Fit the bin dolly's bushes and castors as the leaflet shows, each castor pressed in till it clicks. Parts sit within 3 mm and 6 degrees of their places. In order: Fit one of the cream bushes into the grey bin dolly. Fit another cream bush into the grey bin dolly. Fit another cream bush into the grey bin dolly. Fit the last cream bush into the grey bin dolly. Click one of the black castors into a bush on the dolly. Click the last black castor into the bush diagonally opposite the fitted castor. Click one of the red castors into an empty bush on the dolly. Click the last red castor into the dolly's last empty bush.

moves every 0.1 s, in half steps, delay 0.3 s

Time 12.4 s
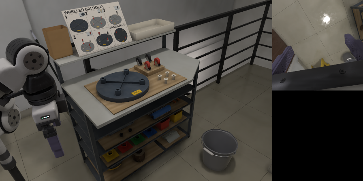C533 R443597345500600500463500593110e381580295

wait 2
B501498502
B502496503
B504494505
B505492506
B506490508
B507488510
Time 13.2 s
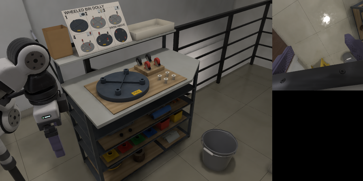C533 R445597345500600500462500593110e383580294

B508486511
B509485513
B511483514
B512481516
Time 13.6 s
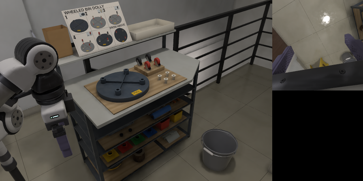C533 R449597345500600500460500592110e389580292

B513479517
B514477519
B515476520
B516474522
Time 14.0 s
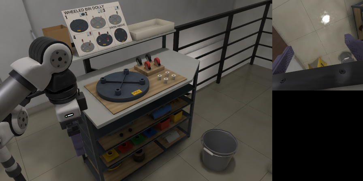C533 R457597345500600500456500590110e399580290

B517472523
B518471524
B519470525
B520468527
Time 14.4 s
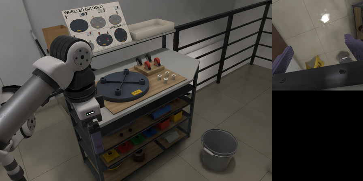C533 R468597347500600500450500587110e414580288

B521466528
B521465529
B522464530
B523463532
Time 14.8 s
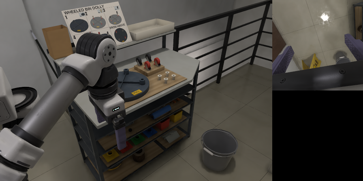C533 R483597349500600500443500582110e432580286

B525461533
B525460533
B526459534
B526459535
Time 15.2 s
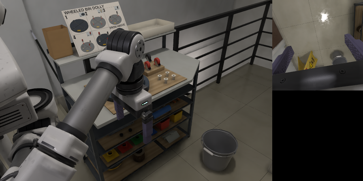C533 R496597353500600500436500577110e453580286

B527458536
B527457536
B528456537
B529455537
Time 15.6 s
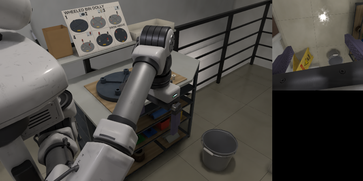C533 R513597359500600500429500570110e477580288

B529454538
B529454538
B529454539
B530453539
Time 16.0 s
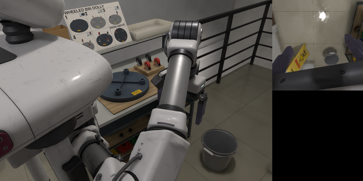C533 R530597367500600500422500562110e502580292

B530453540
B530453540
B530453540
B530453540
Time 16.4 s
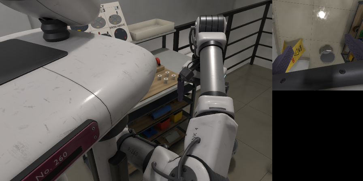C533 R547597378500600500415500553110e527580300

B530452540
B530452539
B530453539
B530454539
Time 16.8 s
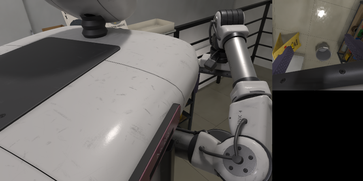C533 R563597391500600500409500542110e552580312

B530454539
B530454539
B529454539
B529454538
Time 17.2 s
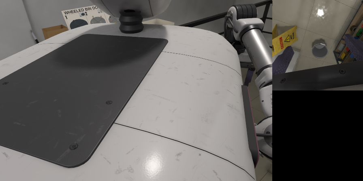C533 R577597405500600500405500532110e575580325

B528455537
B528456536
B527457536
B527458536
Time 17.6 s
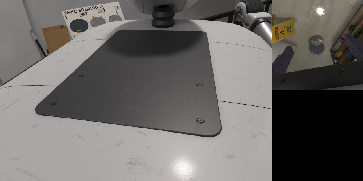C533 R589597420500600500402500521110e596580341

B526459535
B525460534
B524461532
B524462532
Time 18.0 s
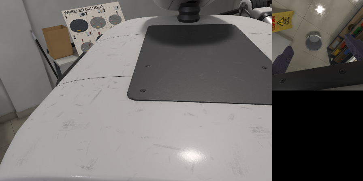C533 R598597436500600500401500511110e614580358

B523463531
B523464530
B522466528
B520467527
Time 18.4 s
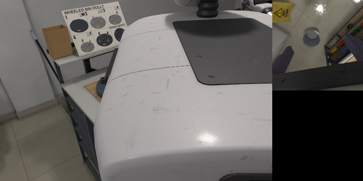C533 R605597451500600500400500501110e628580374

B519469526
B518470525
B518471524
B517473523
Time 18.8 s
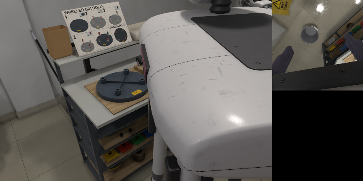C533 R610597464500600500400500493110e639580389

B516475521
B514477519
B513478518
B512480517
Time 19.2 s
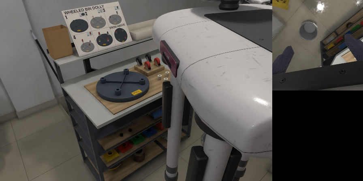C533 R613597475500600500401500486110e647580403

B511481516
B510483514
B509485512
B508488510
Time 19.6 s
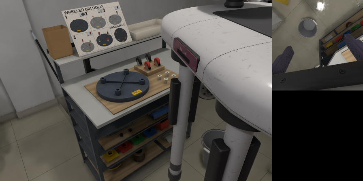C533 R615597483500600500402500481110e653580413

B507489509
B505491507
B504493506
B503495504
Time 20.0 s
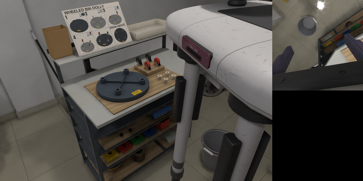C533 R616597489500600500402500478110e656580420

B502497503
hold
hold
B501499501
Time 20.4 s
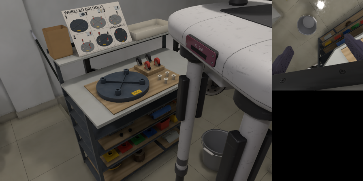C533 R617597491500600500403500477110e657580422

B501498502
B502496502
B502496503
B503495504
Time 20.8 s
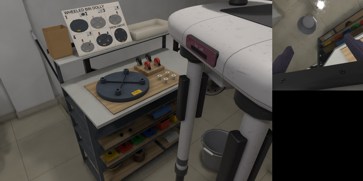C533 R617597492500600500403500477110e658580423

B503495504
B504494504
B504494505
B504493506
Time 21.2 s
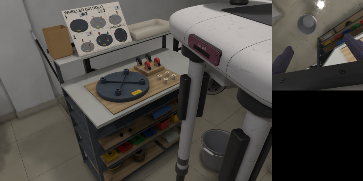C533 R617597493500600500403500476110e659580425

B504492507
B505492507
B505491507
B506491507
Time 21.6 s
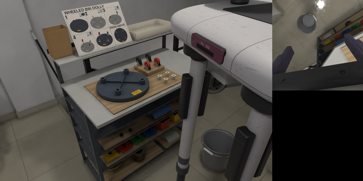C533 R617597496500600500403500474110e660580429

B506491508
B506491508
B505490508
B505490508
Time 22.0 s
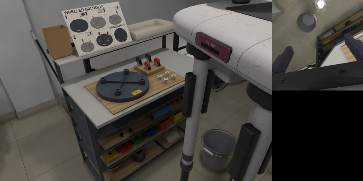C533 R618597500500600500404500472110e662580434

B506490508
B506491508
B506491507
B505491507
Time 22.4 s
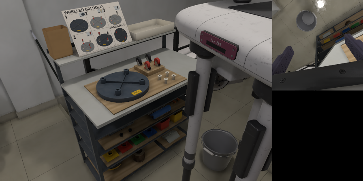C533 R618597504500600500405500470110e664580438

B505491507
B505492507
B505492507
B504492507
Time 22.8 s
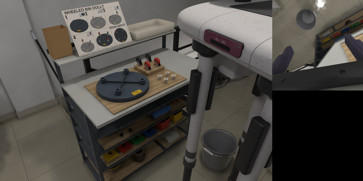C533 R619597508500600500405500468110e666580443

B504493506
B504494505
B504495504
B503495504
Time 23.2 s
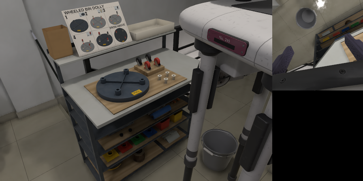C533 R619597511500600500406500466110e667580447

B502495504
B502496503
B502498502
B501499501
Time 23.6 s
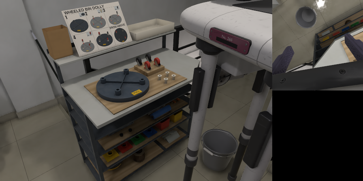C533 R619597513500600500406500465110e668580450

hold
hold
hold
hold
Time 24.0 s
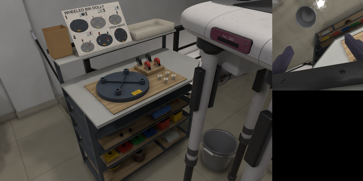C533 R619597514500600500407500464110e668580451

hold
hold
hold
hold
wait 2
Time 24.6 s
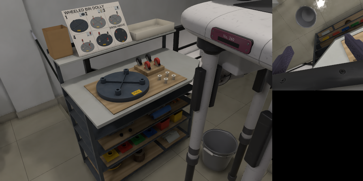C533 R619597514500600500407500464110e668580451

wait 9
R476514512500498500460e491474498
R449530522500494500460e488464511
R427546531500490500460e488472539
R416554537500490500460
R409558541500490500460
R407556541502488500500e483504596
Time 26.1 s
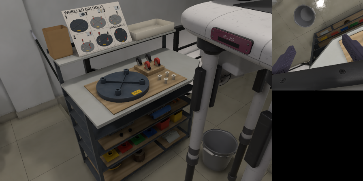C533 R610602518500600500408500461086e666575455

R409556541502488502500e477510599
R409558541500488502500e468504597
R409558541500490502500e460500595
R407558541500490502500
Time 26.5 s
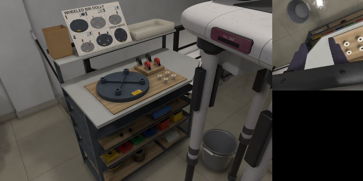C533 R591614526501600500411500454046e662575474

R407556541502488502500
R409558541502488500500
R416566537502490500500
R423578534500490502500
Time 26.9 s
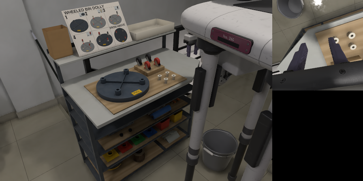C533 R572627534500600499415500447046e653575494

R441590528500492502500
R457596520
R476586512502498500500
R489568507
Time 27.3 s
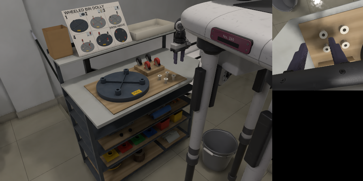C533 R556642541500600499419500441046e641581511

R497538503
R498514500500500502500
hold
hold
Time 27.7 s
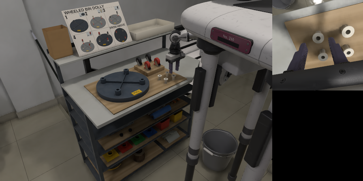C533 R553657542501600500420500440046e638587515

R502514498
R503528495
R501530496
R500520498
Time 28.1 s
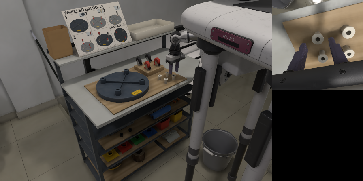C533 R553658542500600500420500440046e639588515

R500510498
hold
hold
hold
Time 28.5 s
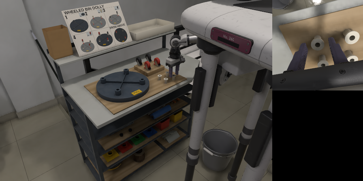C533 R553663541500600500420500440046e639590516

R500500502500500500460
R500500500500500500460
R500500500500500500460
hold
R500500500500500500467
R500500500
R500482500
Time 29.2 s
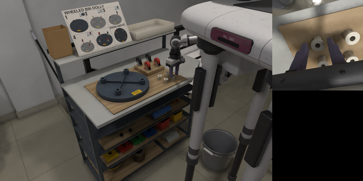C533 R553663542500600500420500440028e639590516

R498448500
R483424489
R455420475
R428438461e446454526
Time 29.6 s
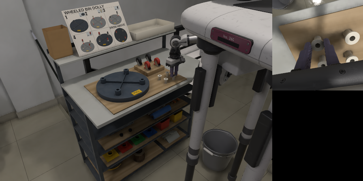C533 R553660542500600500420500440027e639588515

R407466451
R399486445
R397496443
R395496444
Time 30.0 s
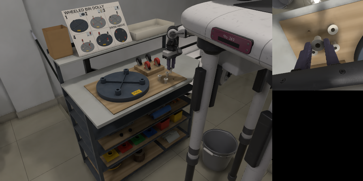C533 R542646536500600500420500440027e629579520

R395496444
R397496443
R397496443e391520533
R397496443e387528527
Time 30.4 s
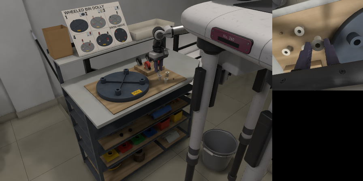C533 R521644524500600500420501440027e608576529

R397498443
R397496443
R397496443
R398496445
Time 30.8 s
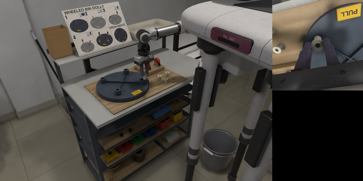C533 R499644512500600500420500440027e584579534

R399498445
R409502451
R428510461
R454510476
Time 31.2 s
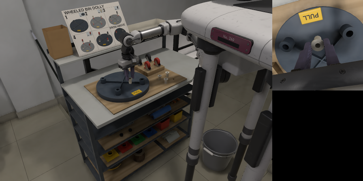C533 R478643500501600500420501440027e559579531

R481506490
hold
R502500500
hold
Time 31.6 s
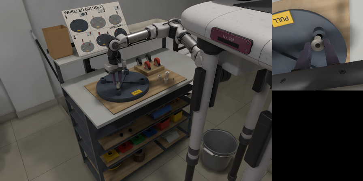C533 R465644493500600500420501440027e548580527

R500506500
R502514502
R505520503
R503520503
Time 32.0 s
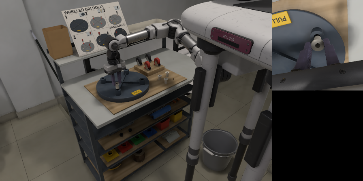C533 R465644493500600500420500440027e548581527

R500516502
hold
hold
R500516500
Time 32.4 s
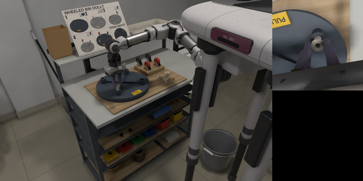C533 R465648493500600500420500440027e548582528

R500528500
R500536500
R500542500
R500550500
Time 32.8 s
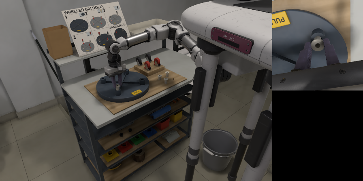C533 R465649493499600501420500440027e548583528

R502552500
R502546502
R502536502
R502518502
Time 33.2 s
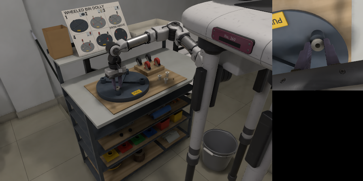C533 R465652493499600501420500440027e548585529

R502506502
R502502502
hold
hold
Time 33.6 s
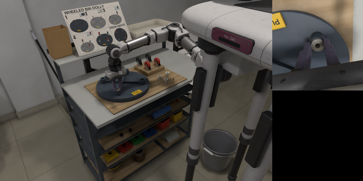C533 R465654493499600501420499440027e548585529

R502502502500500498519
hold
hold
hold
hold
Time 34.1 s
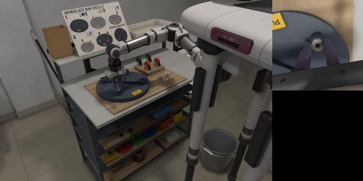C533 R465654493499600500420500440027e548585529

hold
hold
hold
R504488501
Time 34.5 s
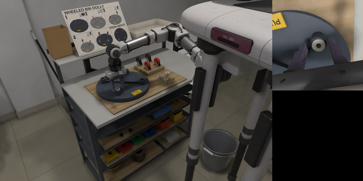C533 R465654493500600500420500440046e548585529

R515464505
R541458511
R572474521
R594494526
R601506529
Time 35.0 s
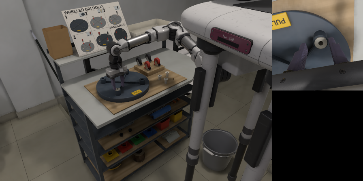C533 R469649494500600500420500440046e552582530

R601510531e605490513
R600512533e608494509
R599512537
R596512544
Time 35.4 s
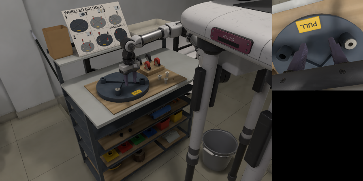C533 R489649500500600500420500440046e573580534

R593512549
R590510554
R587510558
R586512563
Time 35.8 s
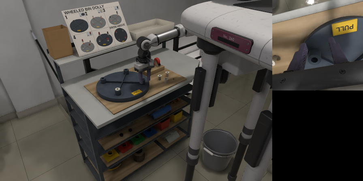C533 R510651509500600500420500440046e596581533

R582512564
R580514564
R568518557
R550526542
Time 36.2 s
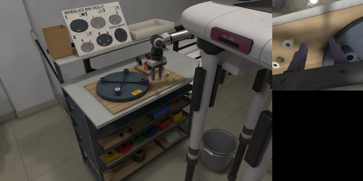C533 R527654522500600500420499440046e617584528

R530524524
R512514510
hold
hold
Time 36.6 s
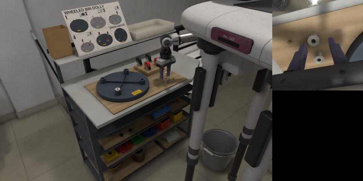C533 R538658531500600499420500440046e628588523

hold
R500510500
R502522502
R502522502
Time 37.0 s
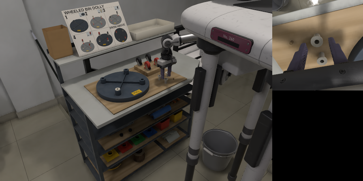C533 R539659531500600500420500440046e628588523

R500514500
R500506498
hold
hold
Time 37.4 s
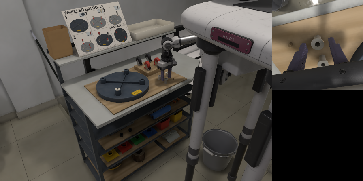C533 R539662531500600500420500440046e628590523

hold
R500500502500500500460
R500500500500500500460
R500500500500500500460
hold
R500500500500500500460
hold
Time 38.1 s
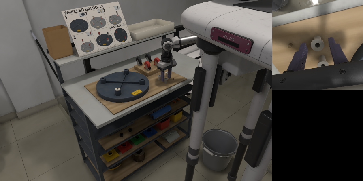C533 R539663531500600500420500440040e628590523

hold
hold
R498482500
R498450500
R478430495
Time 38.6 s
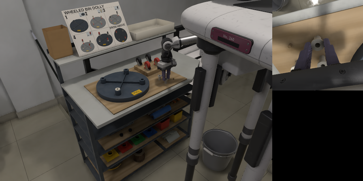C533 R539663531500600500420500440027e628590523

R447428483
R417444476500500500500
R400462473
R393476471
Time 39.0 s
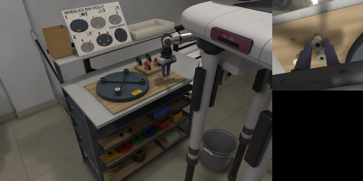C533 R536652530500600500420500440027e624584524

R393482469
R404490472
R423500478
R450504487
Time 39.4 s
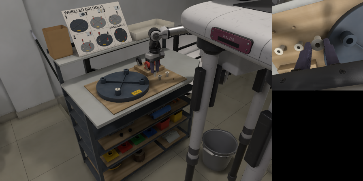C533 R515644524501600500420500440027e602580532

R478504495
hold
hold
hold
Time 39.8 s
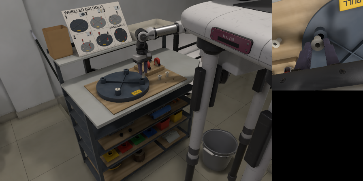C533 R501644520500600500420500440027e590580534

R499510496
R499518496
R500522498
R500520500
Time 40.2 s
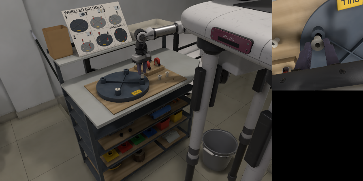C533 R501644520500600500420500440027e590580534

R500512500
hold
hold
R500514500
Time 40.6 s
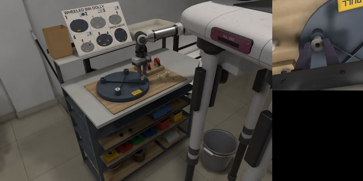C533 R501648520500600500420500440027e590582534

R500526500
R500534500
R500540500
R500546502
R502546502
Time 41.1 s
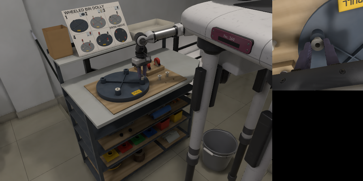C533 R501650520500600501420500440027e590583535

R502538500
hold
R502516500
R502504500
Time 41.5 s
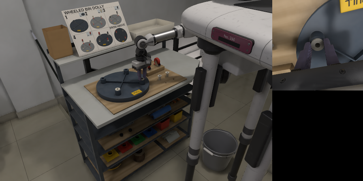C533 R501654520499600501420500440027e589585535

R502502500
hold
hold
R502502500500500500520
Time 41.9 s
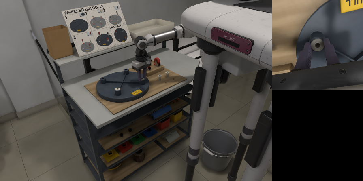C533 R501654520500600500420500440026e590584535

hold
hold
hold
hold
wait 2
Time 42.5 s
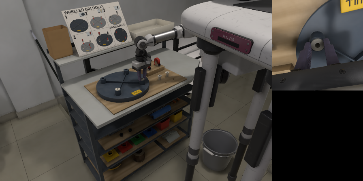C533 R501654520500600500420500440032e590584535

hold
R503486503
R512466510
R532462526
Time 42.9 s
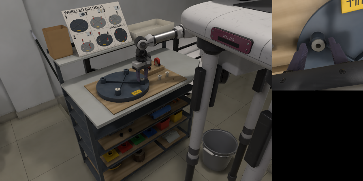C533 R501654520500600500420500440046e590584535

R557482545e561488486
R573506560
R578518563
R577524561
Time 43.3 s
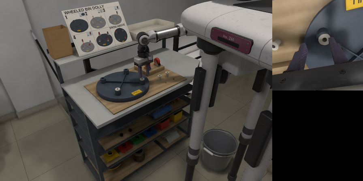C533 R507649525500600500420500440046e597582533

R575526559
R562530550
R545534535
R525528519
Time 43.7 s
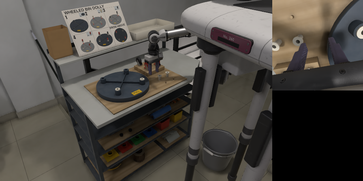C533 R523653538499600500420500440046e613585530

R510514508
hold
hold
R500510502
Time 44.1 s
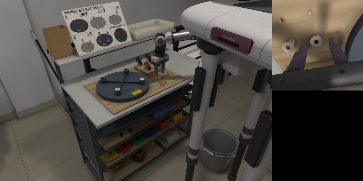C533 R530658543500600500420500440046e619588528

R503522503
R501522504
R500516502
hold
hold
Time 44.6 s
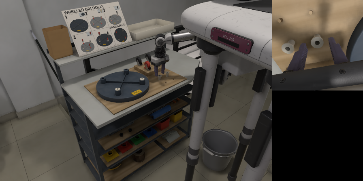C533 R530661543500600500420500440046e619590528

hold
R500502498
hold
hold
hold
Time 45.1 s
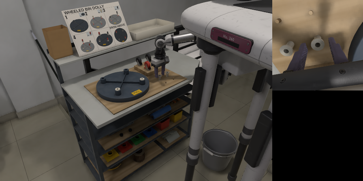C533 R530663543500600500420500440046e618590529

R500500500500500500460
R500500500500500500460
R500500500500500500460
hold
R500500500500500500463
hold
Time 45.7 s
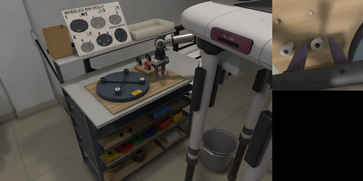C533 R530663543500600500420500440037e618590529

R500484500
R500456500
R482434504
R455430510
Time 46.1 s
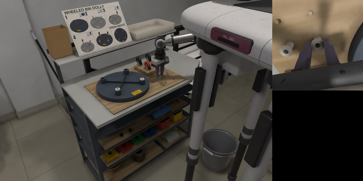C533 R530662543500600500420500440027e618590528

R426446517
R409466522
R399482523
R397488523500500500500
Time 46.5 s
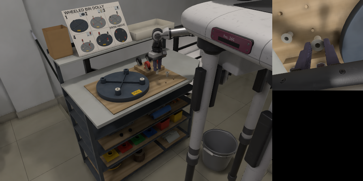C533 R522649545500600500420500440027e611584530

R399490523
R399490525
R399488525
R400490522
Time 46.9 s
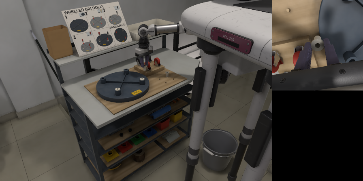C533 R500645550500600500420500440027e589584535

R412496520
R430504516
R456508512
hold
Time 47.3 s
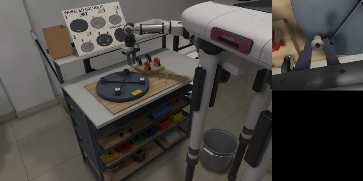C533 R480643555500600500420500440027e568586535

hold
hold
R500500500
R498506500
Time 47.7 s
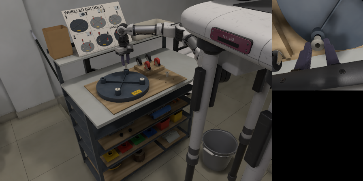C533 R474644556500600500420500440027e562587534

R498514502
R498520502
R498520500
R500516500
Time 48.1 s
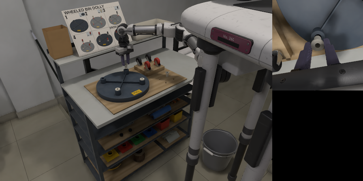C533 R474646556500600500420500440027e562588534

R500508500
hold
hold
R500516500
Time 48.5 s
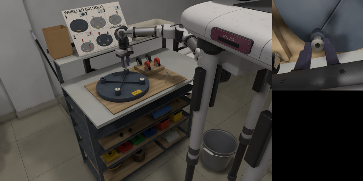C533 R474648556500600501420500440027e562589534

R500526500
R500536500
R500544500
R500552502
R502554502
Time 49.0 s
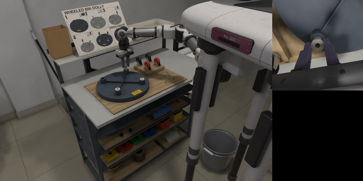C533 R474649556499600501420500440027e562590534

R502548502
hold
R502520502
R502508502
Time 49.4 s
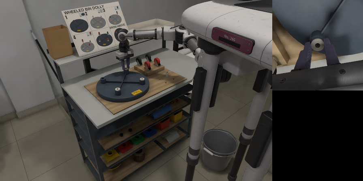C533 R474654556499600501420500440027e562592535

R502506502
R502504502
hold
hold
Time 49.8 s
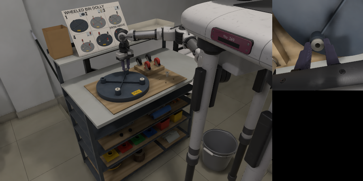C533 R474654556499600500420500440027e562592535

R502504502500500498510
R502504502500500498508
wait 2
R500496500
R498484498
R497482497
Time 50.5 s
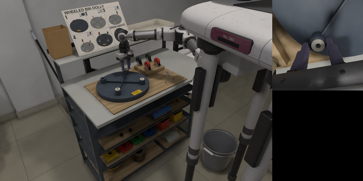C533 R474654556500600500420500440037e562592535

R497490497
hold
R500500500
hold
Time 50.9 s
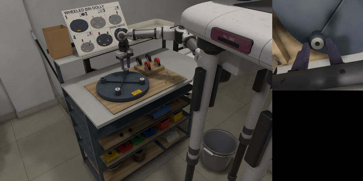C533 R473652556500600500420500440035e561591534

R500500500500500500479
hold
hold
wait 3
R500506500
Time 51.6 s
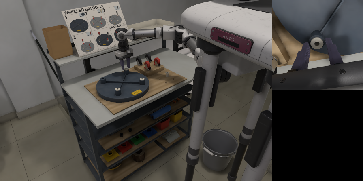C533 R473652556500600500420500440026e561591534

R500518500
R500528500
R500534500
R500540500
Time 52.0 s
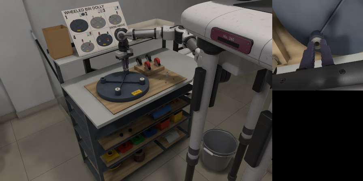C533 R473652556500600500420500440014e561591534

R500542500
R500526500
R500504500
R500492500
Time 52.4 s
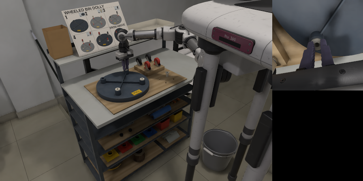C533 R473653556499600501420500440014e561592534

hold
R502492500
hold
hold
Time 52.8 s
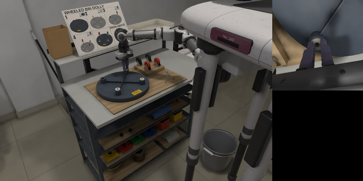C533 R473652556500600500420500440014e561591534

R510476498500500500532
R527456492
R558464485
R583488477
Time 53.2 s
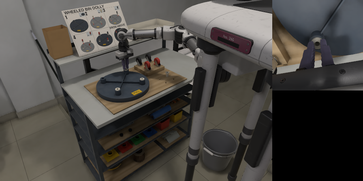C533 R474652556500600500420500440014e562590534

R599506474
R601512473e604488499
R602516479e603490493
R604518487
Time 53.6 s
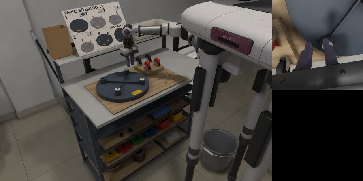C533 R487646552500600501420500440038e579586536

R603518495
R603516502
R602516508
R603516514
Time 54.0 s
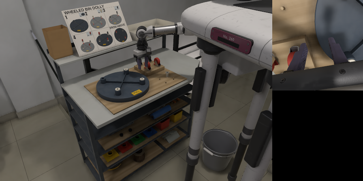C533 R508649548500600500420500440046e600585533

R600518519
R595520520
R573526516
R549530509
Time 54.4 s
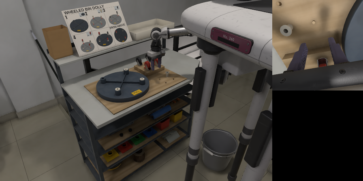C533 R530653550500600500420500440046e619586527

R524522505
hold
hold
hold
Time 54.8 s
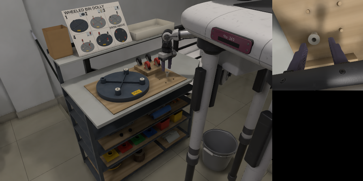C533 R544658553500600500420500440046e628589523

R500512502
R500522502
R500522502
R500516500
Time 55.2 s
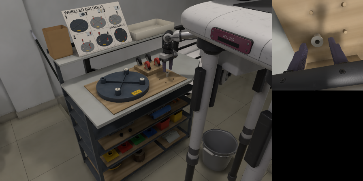C533 R544659554500600500420500440046e628589523

hold
hold
hold
R500500500500500500460
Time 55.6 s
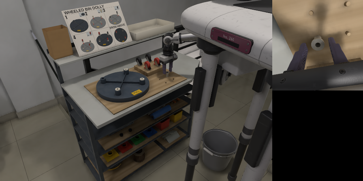C533 R544663554500600500420500440046e628591524

R500500500500500500460
R500500500500500500460
hold
R500500500500500500460
R500500500500500500471
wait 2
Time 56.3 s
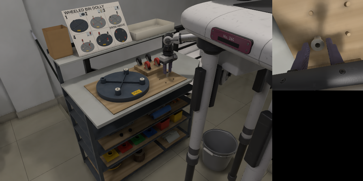C533 R544663554500600500420500440027e628591524

R498484500
R496454501
R473438498
R436446496
R405466495
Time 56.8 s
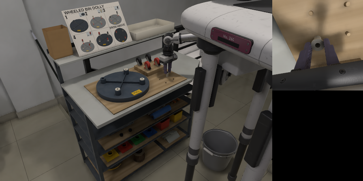C533 R544660554500600500420500440027e628589523

R392480493
R390488492
R389490490
R389492490
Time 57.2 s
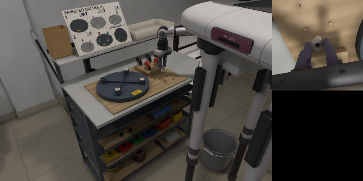C533 R529650553501600500420500440027e613585530

R391490488
R392490483
R391490479
R392492477
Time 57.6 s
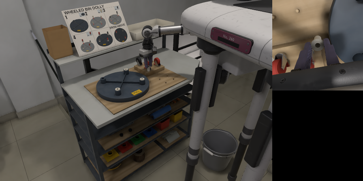C533 R506648551501600500420500440027e592585535

R393492473
R395490468
R396490466
R398490463
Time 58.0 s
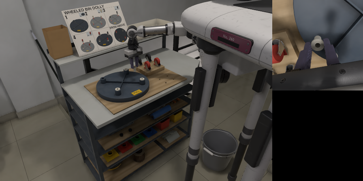C533 R483646546501600500420500440027e570586535

R397492460
R399492459
R401492459
R412496464
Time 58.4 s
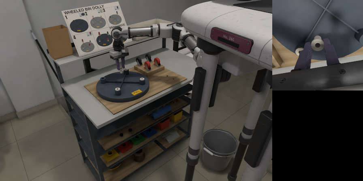C533 R462644539501600500420500440027e549587529

R430506471
R455510481
R480506492
hold
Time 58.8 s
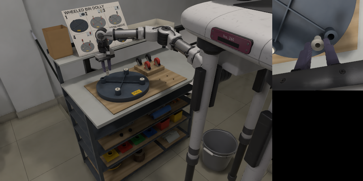C533 R442643531501600500420500440027e530589520

hold
hold
R500508500
R500518502
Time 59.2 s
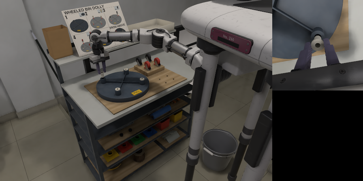C533 R438644529500600500420500440027e528590518

R500522502
R498520502
hold
R500504500
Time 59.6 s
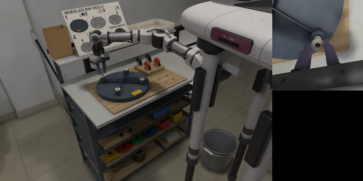C533 R438646529500600500420500440027e528591518

hold
hold
R500514500
R500526500
R500534500
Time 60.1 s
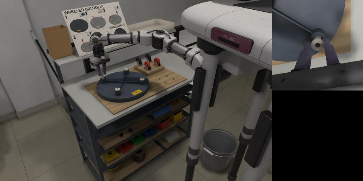C533 R438648530500600500420500440027e528591519

R500542500
R500550500
R500552502
R500544502
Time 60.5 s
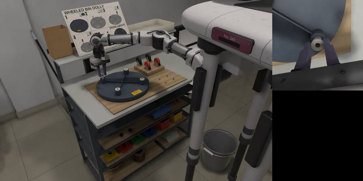C533 R438650529499600501420500440027e528593519

hold
R500516500
R500504500
R502502500
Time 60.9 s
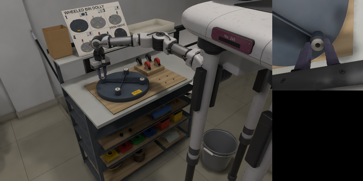C533 R438654530499600501420500440027e528595519

hold
hold
R500502500500500498524
hold
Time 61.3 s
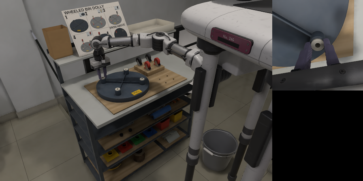C533 R438654530499600500420500440027e528594519

hold
hold
hold
R500498500
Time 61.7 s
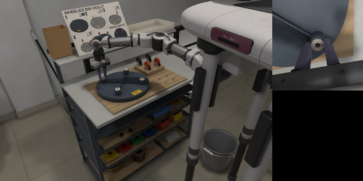C533 R438654529500600500420500440041e527595519

R505484505
R516458515
R536450535
R562464556
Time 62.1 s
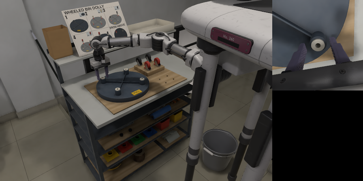C533 R438653530500600500420500440051e528594519

R580482574
R585490579e582486539
R585492577e577484532
R585494577500500500500e574490529
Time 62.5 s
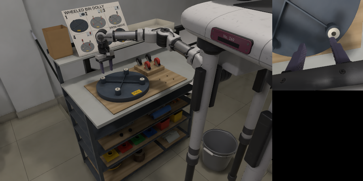C533 R449645541500600500420500440051e538590525

R585496579
R585496579
R585496577
R585494577
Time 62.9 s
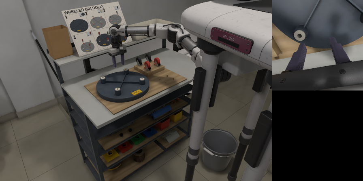C533 R467644557500600500420500440051e554587532

R585494577
R583496578
R575502569
R559510554
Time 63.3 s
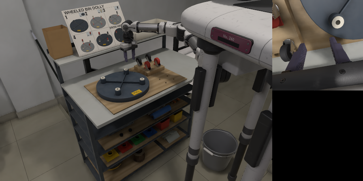C533 R485643573500600500420500440051e567587535

R536514535
R516508515
hold
hold
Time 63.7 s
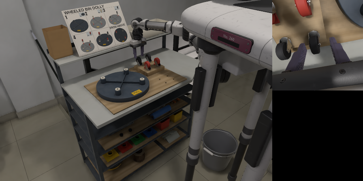C533 R498644585500600500420500440051e573589536

hold
R498534502
R499564504
R499574504
R500558502500502500500
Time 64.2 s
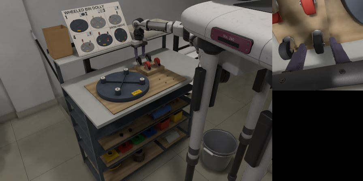C533 R498645586500600500420500440051e573590536

R500534498
hold
hold
hold
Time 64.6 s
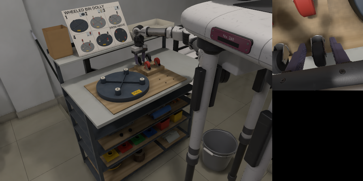C533 R498658586500600500420500440051e574596537

R500500500500500500460
R500500500500500500460
R500500500500500500460
hold
R500500500500500500465
hold
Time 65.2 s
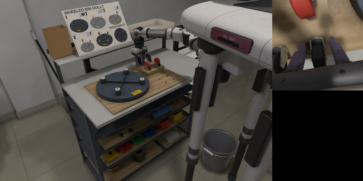C533 R498659586500600500420500440035e574596537

R500478500
R500442500
R489418486
R468422458
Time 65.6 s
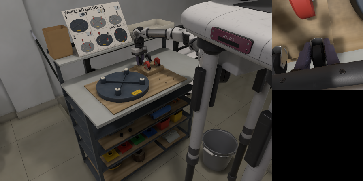C533 R498658586500600500420500441027e574596537

R448444434
R435466420500498500500
R431480413
R431486413
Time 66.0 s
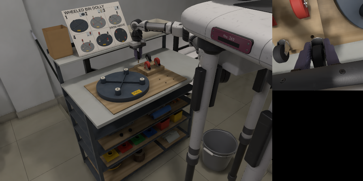C533 R492643579500600500420500441027e572588536

R438490424
R452500439
R468506460
R485504481
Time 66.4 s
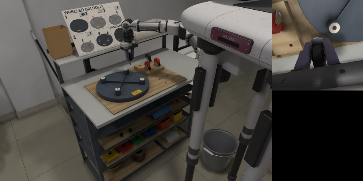C533 R478639561500600500420501440027e564585534

hold
hold
hold
R500510500
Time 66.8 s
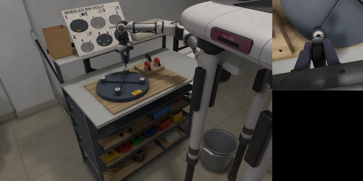C533 R474640556500600500420500440027e562585533

R498518498
R498518500
R500514500
R500516500
R500516500
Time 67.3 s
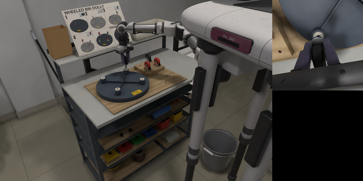C533 R474643556500600500420500440027e562586534

R500510500
hold
hold
R500512500
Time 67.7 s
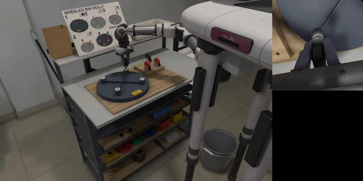C533 R474646556500600500420500440027e562588534

R500526500
R500530500
R500526500
R500526500
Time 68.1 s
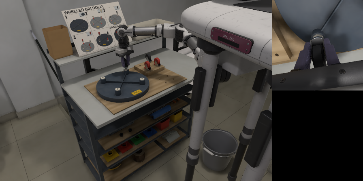C533 R474649556500600500420500440027e562589534

R500532500
R500536500
R500534500
R500524500
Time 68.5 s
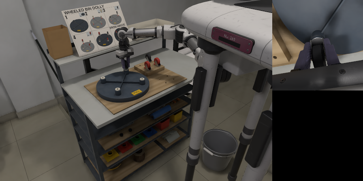C533 R474650556500600500420500440027e562590534

R500512500
R500502500
R500496500
R500494498
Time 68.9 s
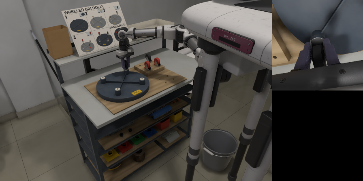C533 R474650556499600501420500440027e562590534

hold
hold
R500494500500500498523
hold
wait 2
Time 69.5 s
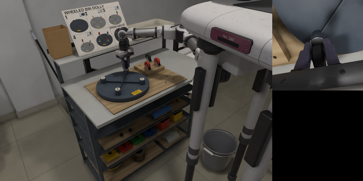C533 R474650556499600501420500440027e562590534

hold
hold
R500482500
R500450500e500468492
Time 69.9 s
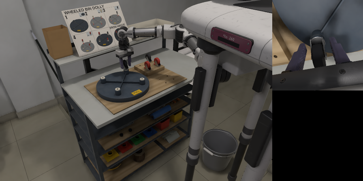C533 R474649556500600500420500440050e562589534

R510428510
R528426526
R550450550498500500500
R567482571
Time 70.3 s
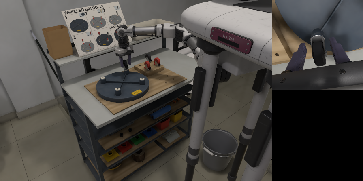C533 R474642556500600501420500440050e562584533

R576510581
R580520583
R580520583
R580518583
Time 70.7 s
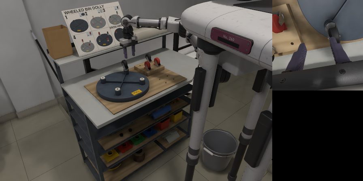C533 R487635570500600500420500440050e570583534

R578520583
R578522583
R570524573
R553528556
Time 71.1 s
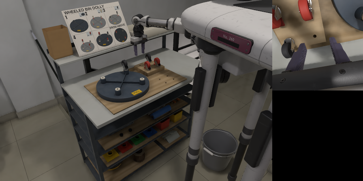C533 R502638585500600500420500440050e578586536

R532522534
R514512515
hold
hold
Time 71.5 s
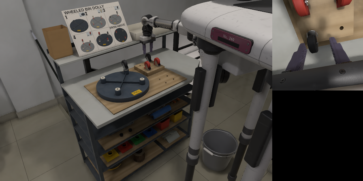C533 R515643599500600500420500440050e580590537

hold
R500532500
R500564500
R502576500
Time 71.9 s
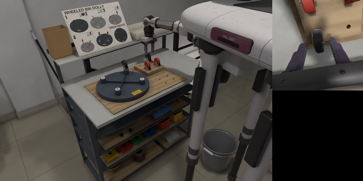C533 R516644600500600500420500440050e580590537

R500560500
R500534500
hold
hold
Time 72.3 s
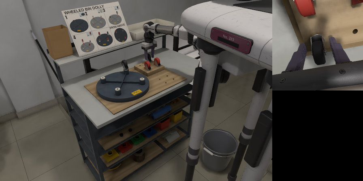C533 R516657600500600500420500440050e581597537

hold
R500498500500500500460
R500500500500500500460
R500500500500500500460
hold
R500500500500500500460
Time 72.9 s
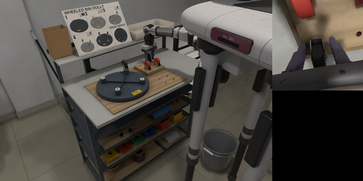C533 R516659600500600500420500440050e581597538

R500500500500500500467
hold
hold
R500478500
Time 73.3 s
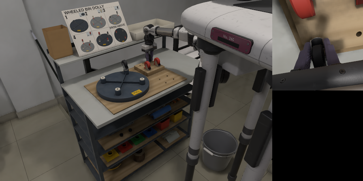C533 R516659600500600500420500440027e581597538

R500438500
R497402495
R493388485
R481404461
R469432433
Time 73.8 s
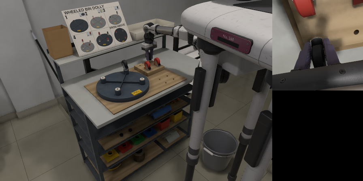C533 R516648600500600500420500440027e581592537

R457464409
R453486400
R448502395
R448506395e503484495
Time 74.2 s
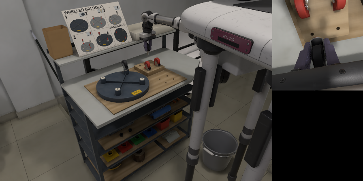C533 R511633590500600501420500440027e583583535

R448508395e495484495
R450508394
R450508394
R450506394
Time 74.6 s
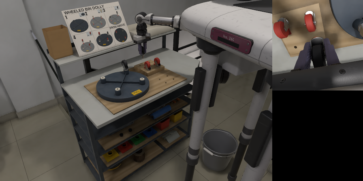C533 R501633568500600500420501440027e584580534

R447506393
R447506393
R448506395
R450506394
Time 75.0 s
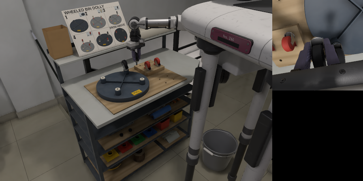C533 R490635545500600500420500440027e579578533

R450506394
R450506394
R450506394e434506488
R450508396e430520489
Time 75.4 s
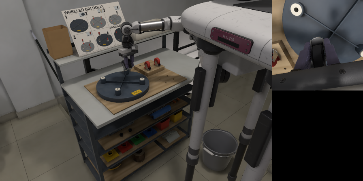C533 R480637523500600500420500440027e568576532

R455512408e433518486
R465516428e446512486
R477514454
R489508480
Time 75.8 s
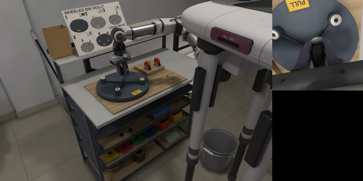C533 R469638501500600500420500440027e553579529

hold
hold
hold
R500508498
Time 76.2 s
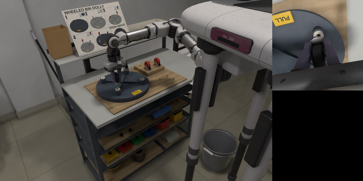C533 R465641493500600500420500440027e549580528

R500516498
R498518498
R498514500
R500514500
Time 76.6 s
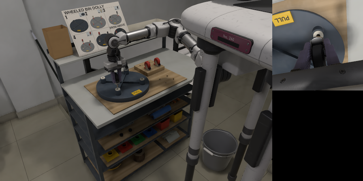C533 R465642493500600500420500440027e549581528

R502516500
R500512500
hold
hold
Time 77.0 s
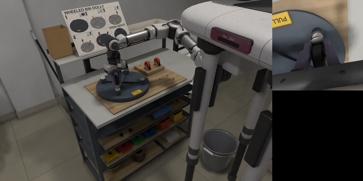C533 R465646493500600500420500440027e548582528

hold
R500510500
R500524500
R500530500
R500528500
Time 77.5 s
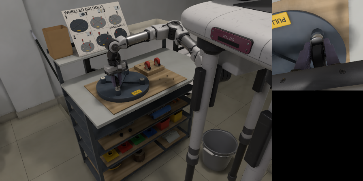C533 R465646493500600500420500440027e548583528

R500526498
R500534500500500500500
R500536500
R500534500
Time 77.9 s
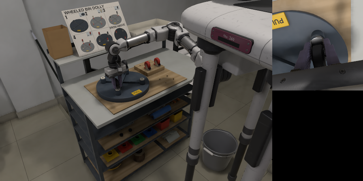C533 R465650493500600500420500440027e548584529

R500524500
R500512500
R500502500
R500496498
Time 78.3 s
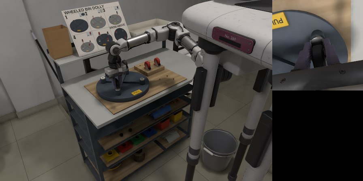C533 R465650493499600501420500440027e548584529

hold
R500496498
hold
hold
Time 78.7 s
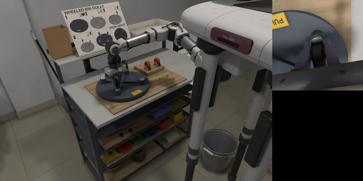C533 R465650493500600500420500440027e548584528

R500508500
R500520500
R500532500
R500546500
R500548500
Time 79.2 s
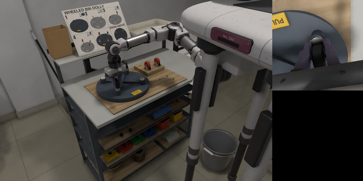C533 R465650493500600500420500440027e548584529

R500544500
R500524498
R500506498
R500496498
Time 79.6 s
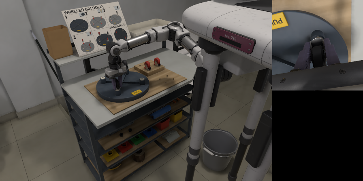C533 R465651493499600501420500440028e548585529

R500488498
hold
hold
R500488498
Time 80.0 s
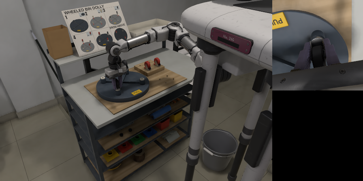C533 R465651493499600501420500440027e548584529

hold
R502490498500498498523
R502490498
hold
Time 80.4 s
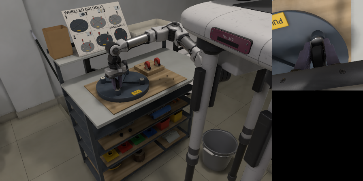C533 R465651493499600500420500440027e548584529

hold
R502502502500500498500
hold
hold
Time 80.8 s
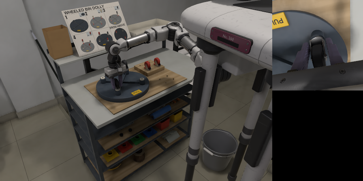C533 R465649492500600500420500440050e548584528

R500476500
R500444500
R511424514
R528424535
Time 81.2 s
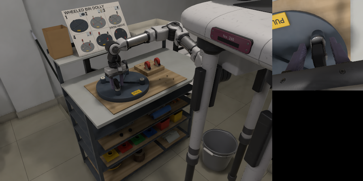C533 R465649493500600500420500440050e548583528

R547450561
R561482579
R570504591
R570510593
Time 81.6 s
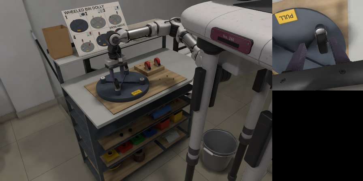C533 R469634497500600500420500440050e556577529

R570512591
R570510591
R572510593
R572510593
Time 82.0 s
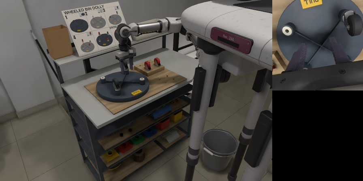C533 R483634516500600500420500440050e574579534

R570512591
R570510591
R570510591
R572512593
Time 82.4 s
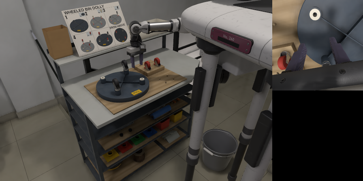C533 R499637538500600500420500440050e590583535

R572512591
R570510591
R570510591
R569512589
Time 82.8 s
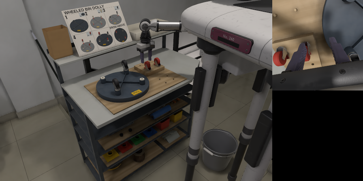C533 R512639555500600500420500440050e601586534

R560516575
R544522558
R524520534
R509510514
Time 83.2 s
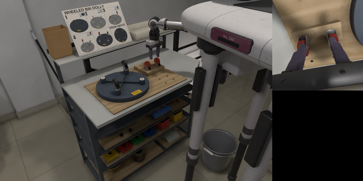C533 R526641573500600500420500440050e607589533

hold
hold
R498532498
R498566500
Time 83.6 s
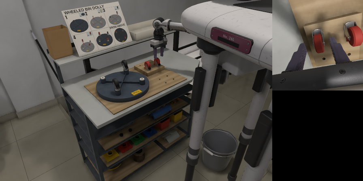C533 R531644580500600500420500440050e608591533

R500576500
R500560500
R500534498
hold
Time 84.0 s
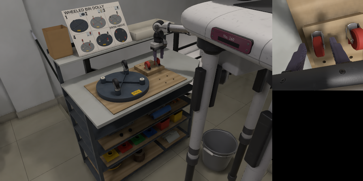C533 R531653580500600500420500440050e609596533

hold
hold
R500500500500502500460
R500500500500502500460
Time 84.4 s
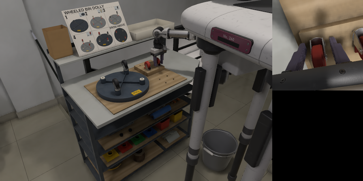C533 R531659579500600500420500440050e609598533

R500500500500500500460
hold
R500500500500500500460
R500500500500500500471
hold
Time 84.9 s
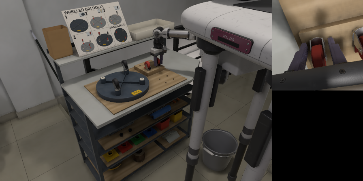C533 R531659579500600500420500440029e609598533

hold
R500480500
R500446500
R495418489
R485412469
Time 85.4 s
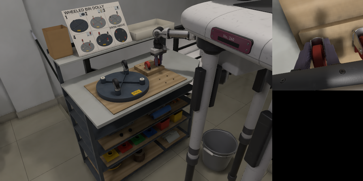C533 R531658579500600500420500440027e609597533

R471432445
R460462423
R455484410e493478497
R454494406e491480498
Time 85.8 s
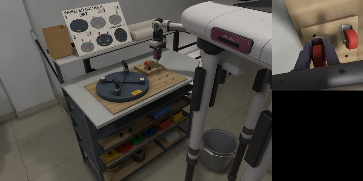C533 R528642573500600501420500440027e608589532

R452496404
R450498405
R452496404
R452496404
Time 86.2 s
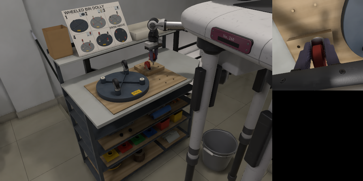C533 R517639551500600501420501440027e606585532

R452498406
R453498408
R459502419
R469508435
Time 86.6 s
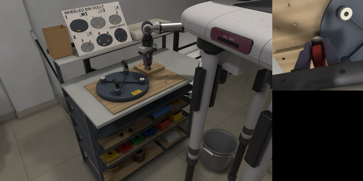C533 R509639534500600500420501440027e599582533

R481510459
R490506482
hold
hold
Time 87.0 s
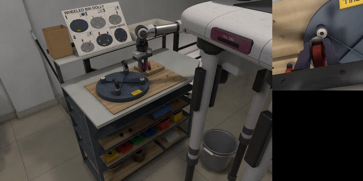C533 R502640520500600500420501440027e591581534

hold
R498508500
R496518501
R498520498
R500514500
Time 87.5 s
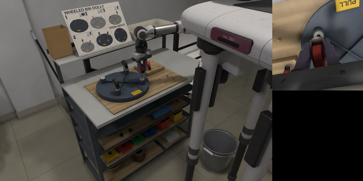C533 R501641519500600500420500440027e591581534

R500512500
R500514500
R500512500
hold
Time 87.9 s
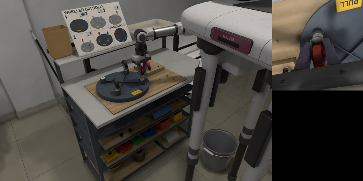C533 R501645519500600500420500440027e590583535

hold
hold
R498512500
R498524500
R500528500
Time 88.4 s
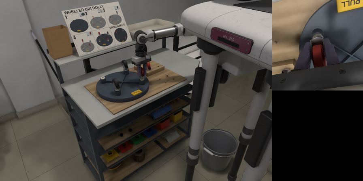C533 R501646519500600500420500440027e590584535

R500526500
R500528500
R500536500
R498536500
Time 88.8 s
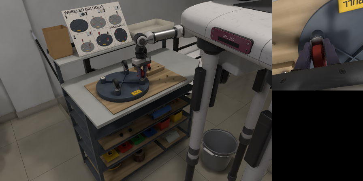C533 R501650519500600500420500440027e590585535

hold
R498524500498498498500
R500512498
R500502498
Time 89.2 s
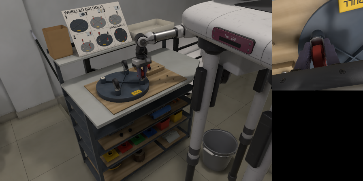C533 R501650519499600501420500441027e590586535

R498496498
R498494498
hold
hold
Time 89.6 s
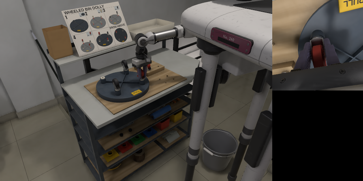C533 R501650519499600501420500440027e590586535

R498494498498498498523
hold
hold
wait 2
R500500500500500500500
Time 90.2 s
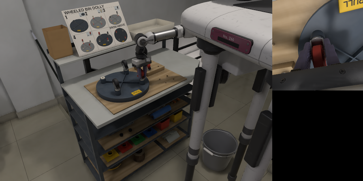C533 R501650519500600500420500440027e590585535

R500486500
R502458500
R504434507
R507424521
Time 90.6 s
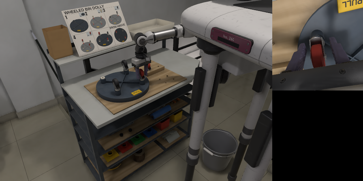C533 R501649519500600500420500440050e590585535

R512438546
R519470574
R525498593
R526512599
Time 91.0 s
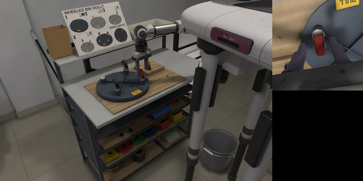C533 R502636522500600500420500440050e592579533

R526514599
R526516597
R525518595
R525522593
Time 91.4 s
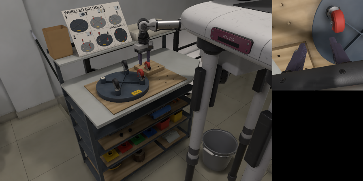C533 R506635541500600500420500440050e597583534

R521528575
R513536550
R506532525
R502518510
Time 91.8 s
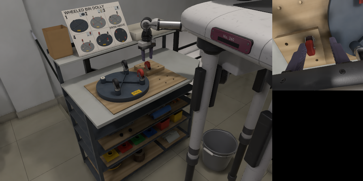C533 R512639561500600500420500440050e598587534

hold
hold
hold
R499534504
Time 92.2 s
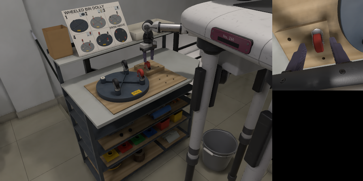C533 R513644566500600500420500440050e598589535

R499568506
R499578504
R498562502
R500534500500500500500
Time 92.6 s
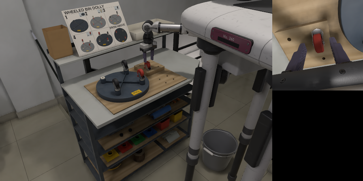C533 R513649566500600500420500440050e598593535

hold
R500500500
hold
hold
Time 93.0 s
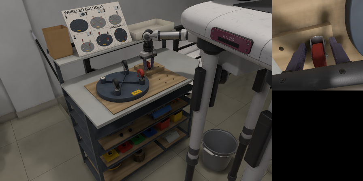C533 R513659567500600500420500440050e598597536

R502498498
R501498496
R501498496
hold
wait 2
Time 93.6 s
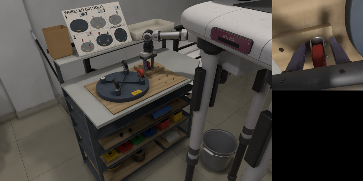C533 R513659566500600500420500440050e598597536

R500500500500500500460
R500500500500500500460
R500500500500500500460
R500500500500500500460
R500500500500500500470
hold
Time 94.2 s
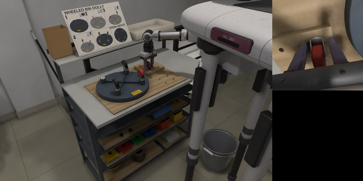C533 R513659566500600500420500440030e598597536

R500480500
R500444500
R495412497
R485398489
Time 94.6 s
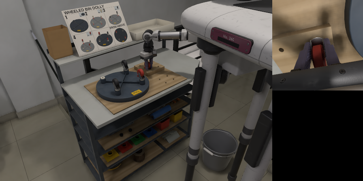C533 R513658566500600500420500440027e598596536

R465410473
R443434455
R423462441
R414484435
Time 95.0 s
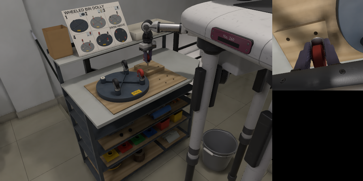C533 R510639564500600500420500440027e595587535

R411494434
R410498436
R405498441
R402498448
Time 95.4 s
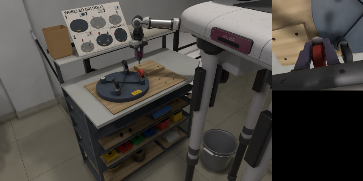C533 R493634551500600500420500440027e581583535

R400498455
R399498459
R396498464
R395498468500500500500
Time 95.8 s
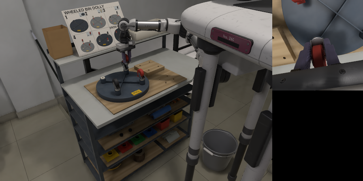C533 R472633539500600500420500440027e562583533

R395502472
R400510473
R418526480
R448542489
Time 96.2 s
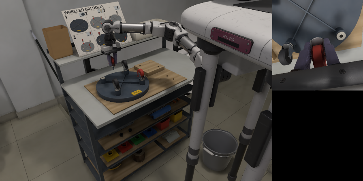C533 R450633532501600500420500440027e540585525

R477540497
R494520501
R498502500
hold
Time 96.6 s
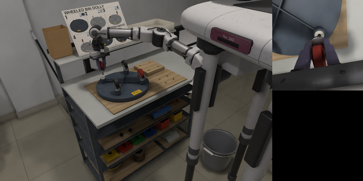C533 R438640529500600500420500440027e528589518

R500500500
R500504500
R498512500
R498516500
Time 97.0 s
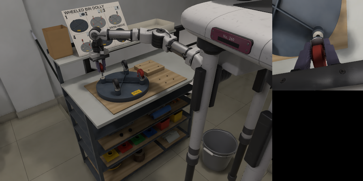C533 R438640529500600500420500440027e527589518

R500514500
R500512500
R500514500
R500514500
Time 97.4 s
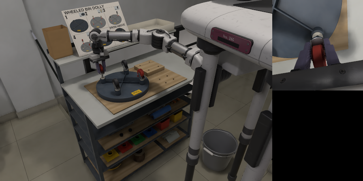C533 R438643529500600500420500440027e527591518

hold
hold
hold
R500512500
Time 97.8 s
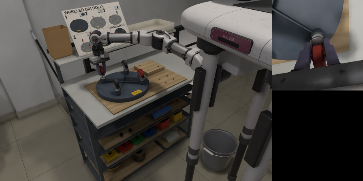C533 R438646529500600500420500440027e527592518

R500524500
R500530500
R500528500
R500526500
R500534500
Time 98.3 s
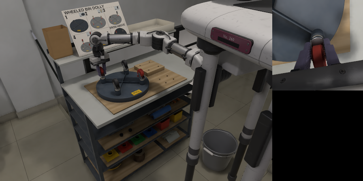C533 R438649529500600500420500440027e527594519

R500536500
hold
R500524502
R500512502
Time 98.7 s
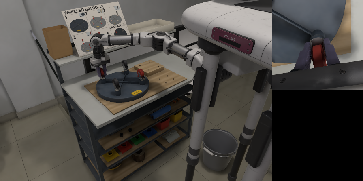C533 R438650529499600501420500440027e528594519

R500502502
R500496500
R500494500
hold
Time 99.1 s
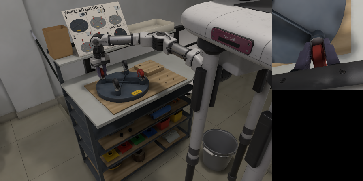C533 R438650529499600501420500440027e528594519

hold
R500494502500500498528
hold
hold
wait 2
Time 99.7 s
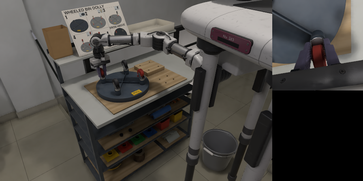C533 R438650529499600501420500440028e528594519

R500502498
R500480498
R500440500
R500406500
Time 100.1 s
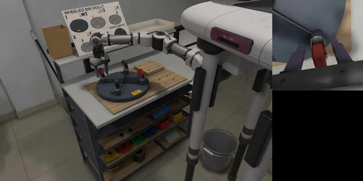C533 R438649529500600500420500440055e528593519

R500392500
R500400500
R500420500
R500448500
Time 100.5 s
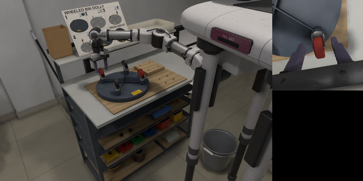C533 R438635529500600500420500440055e526586516

R500476500
hold
hold
hold
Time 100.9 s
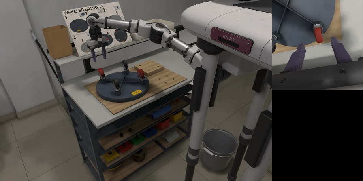C533 R438620529500600500420500440055e525580513

R500500500
hold
hold
hold
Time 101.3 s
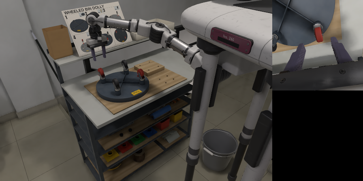C533 R438620529500600501420500440055e525580513

hold
hold
hold
hold
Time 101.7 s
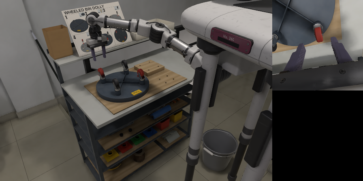C533 R438620529500600501420500440055e525580513

done
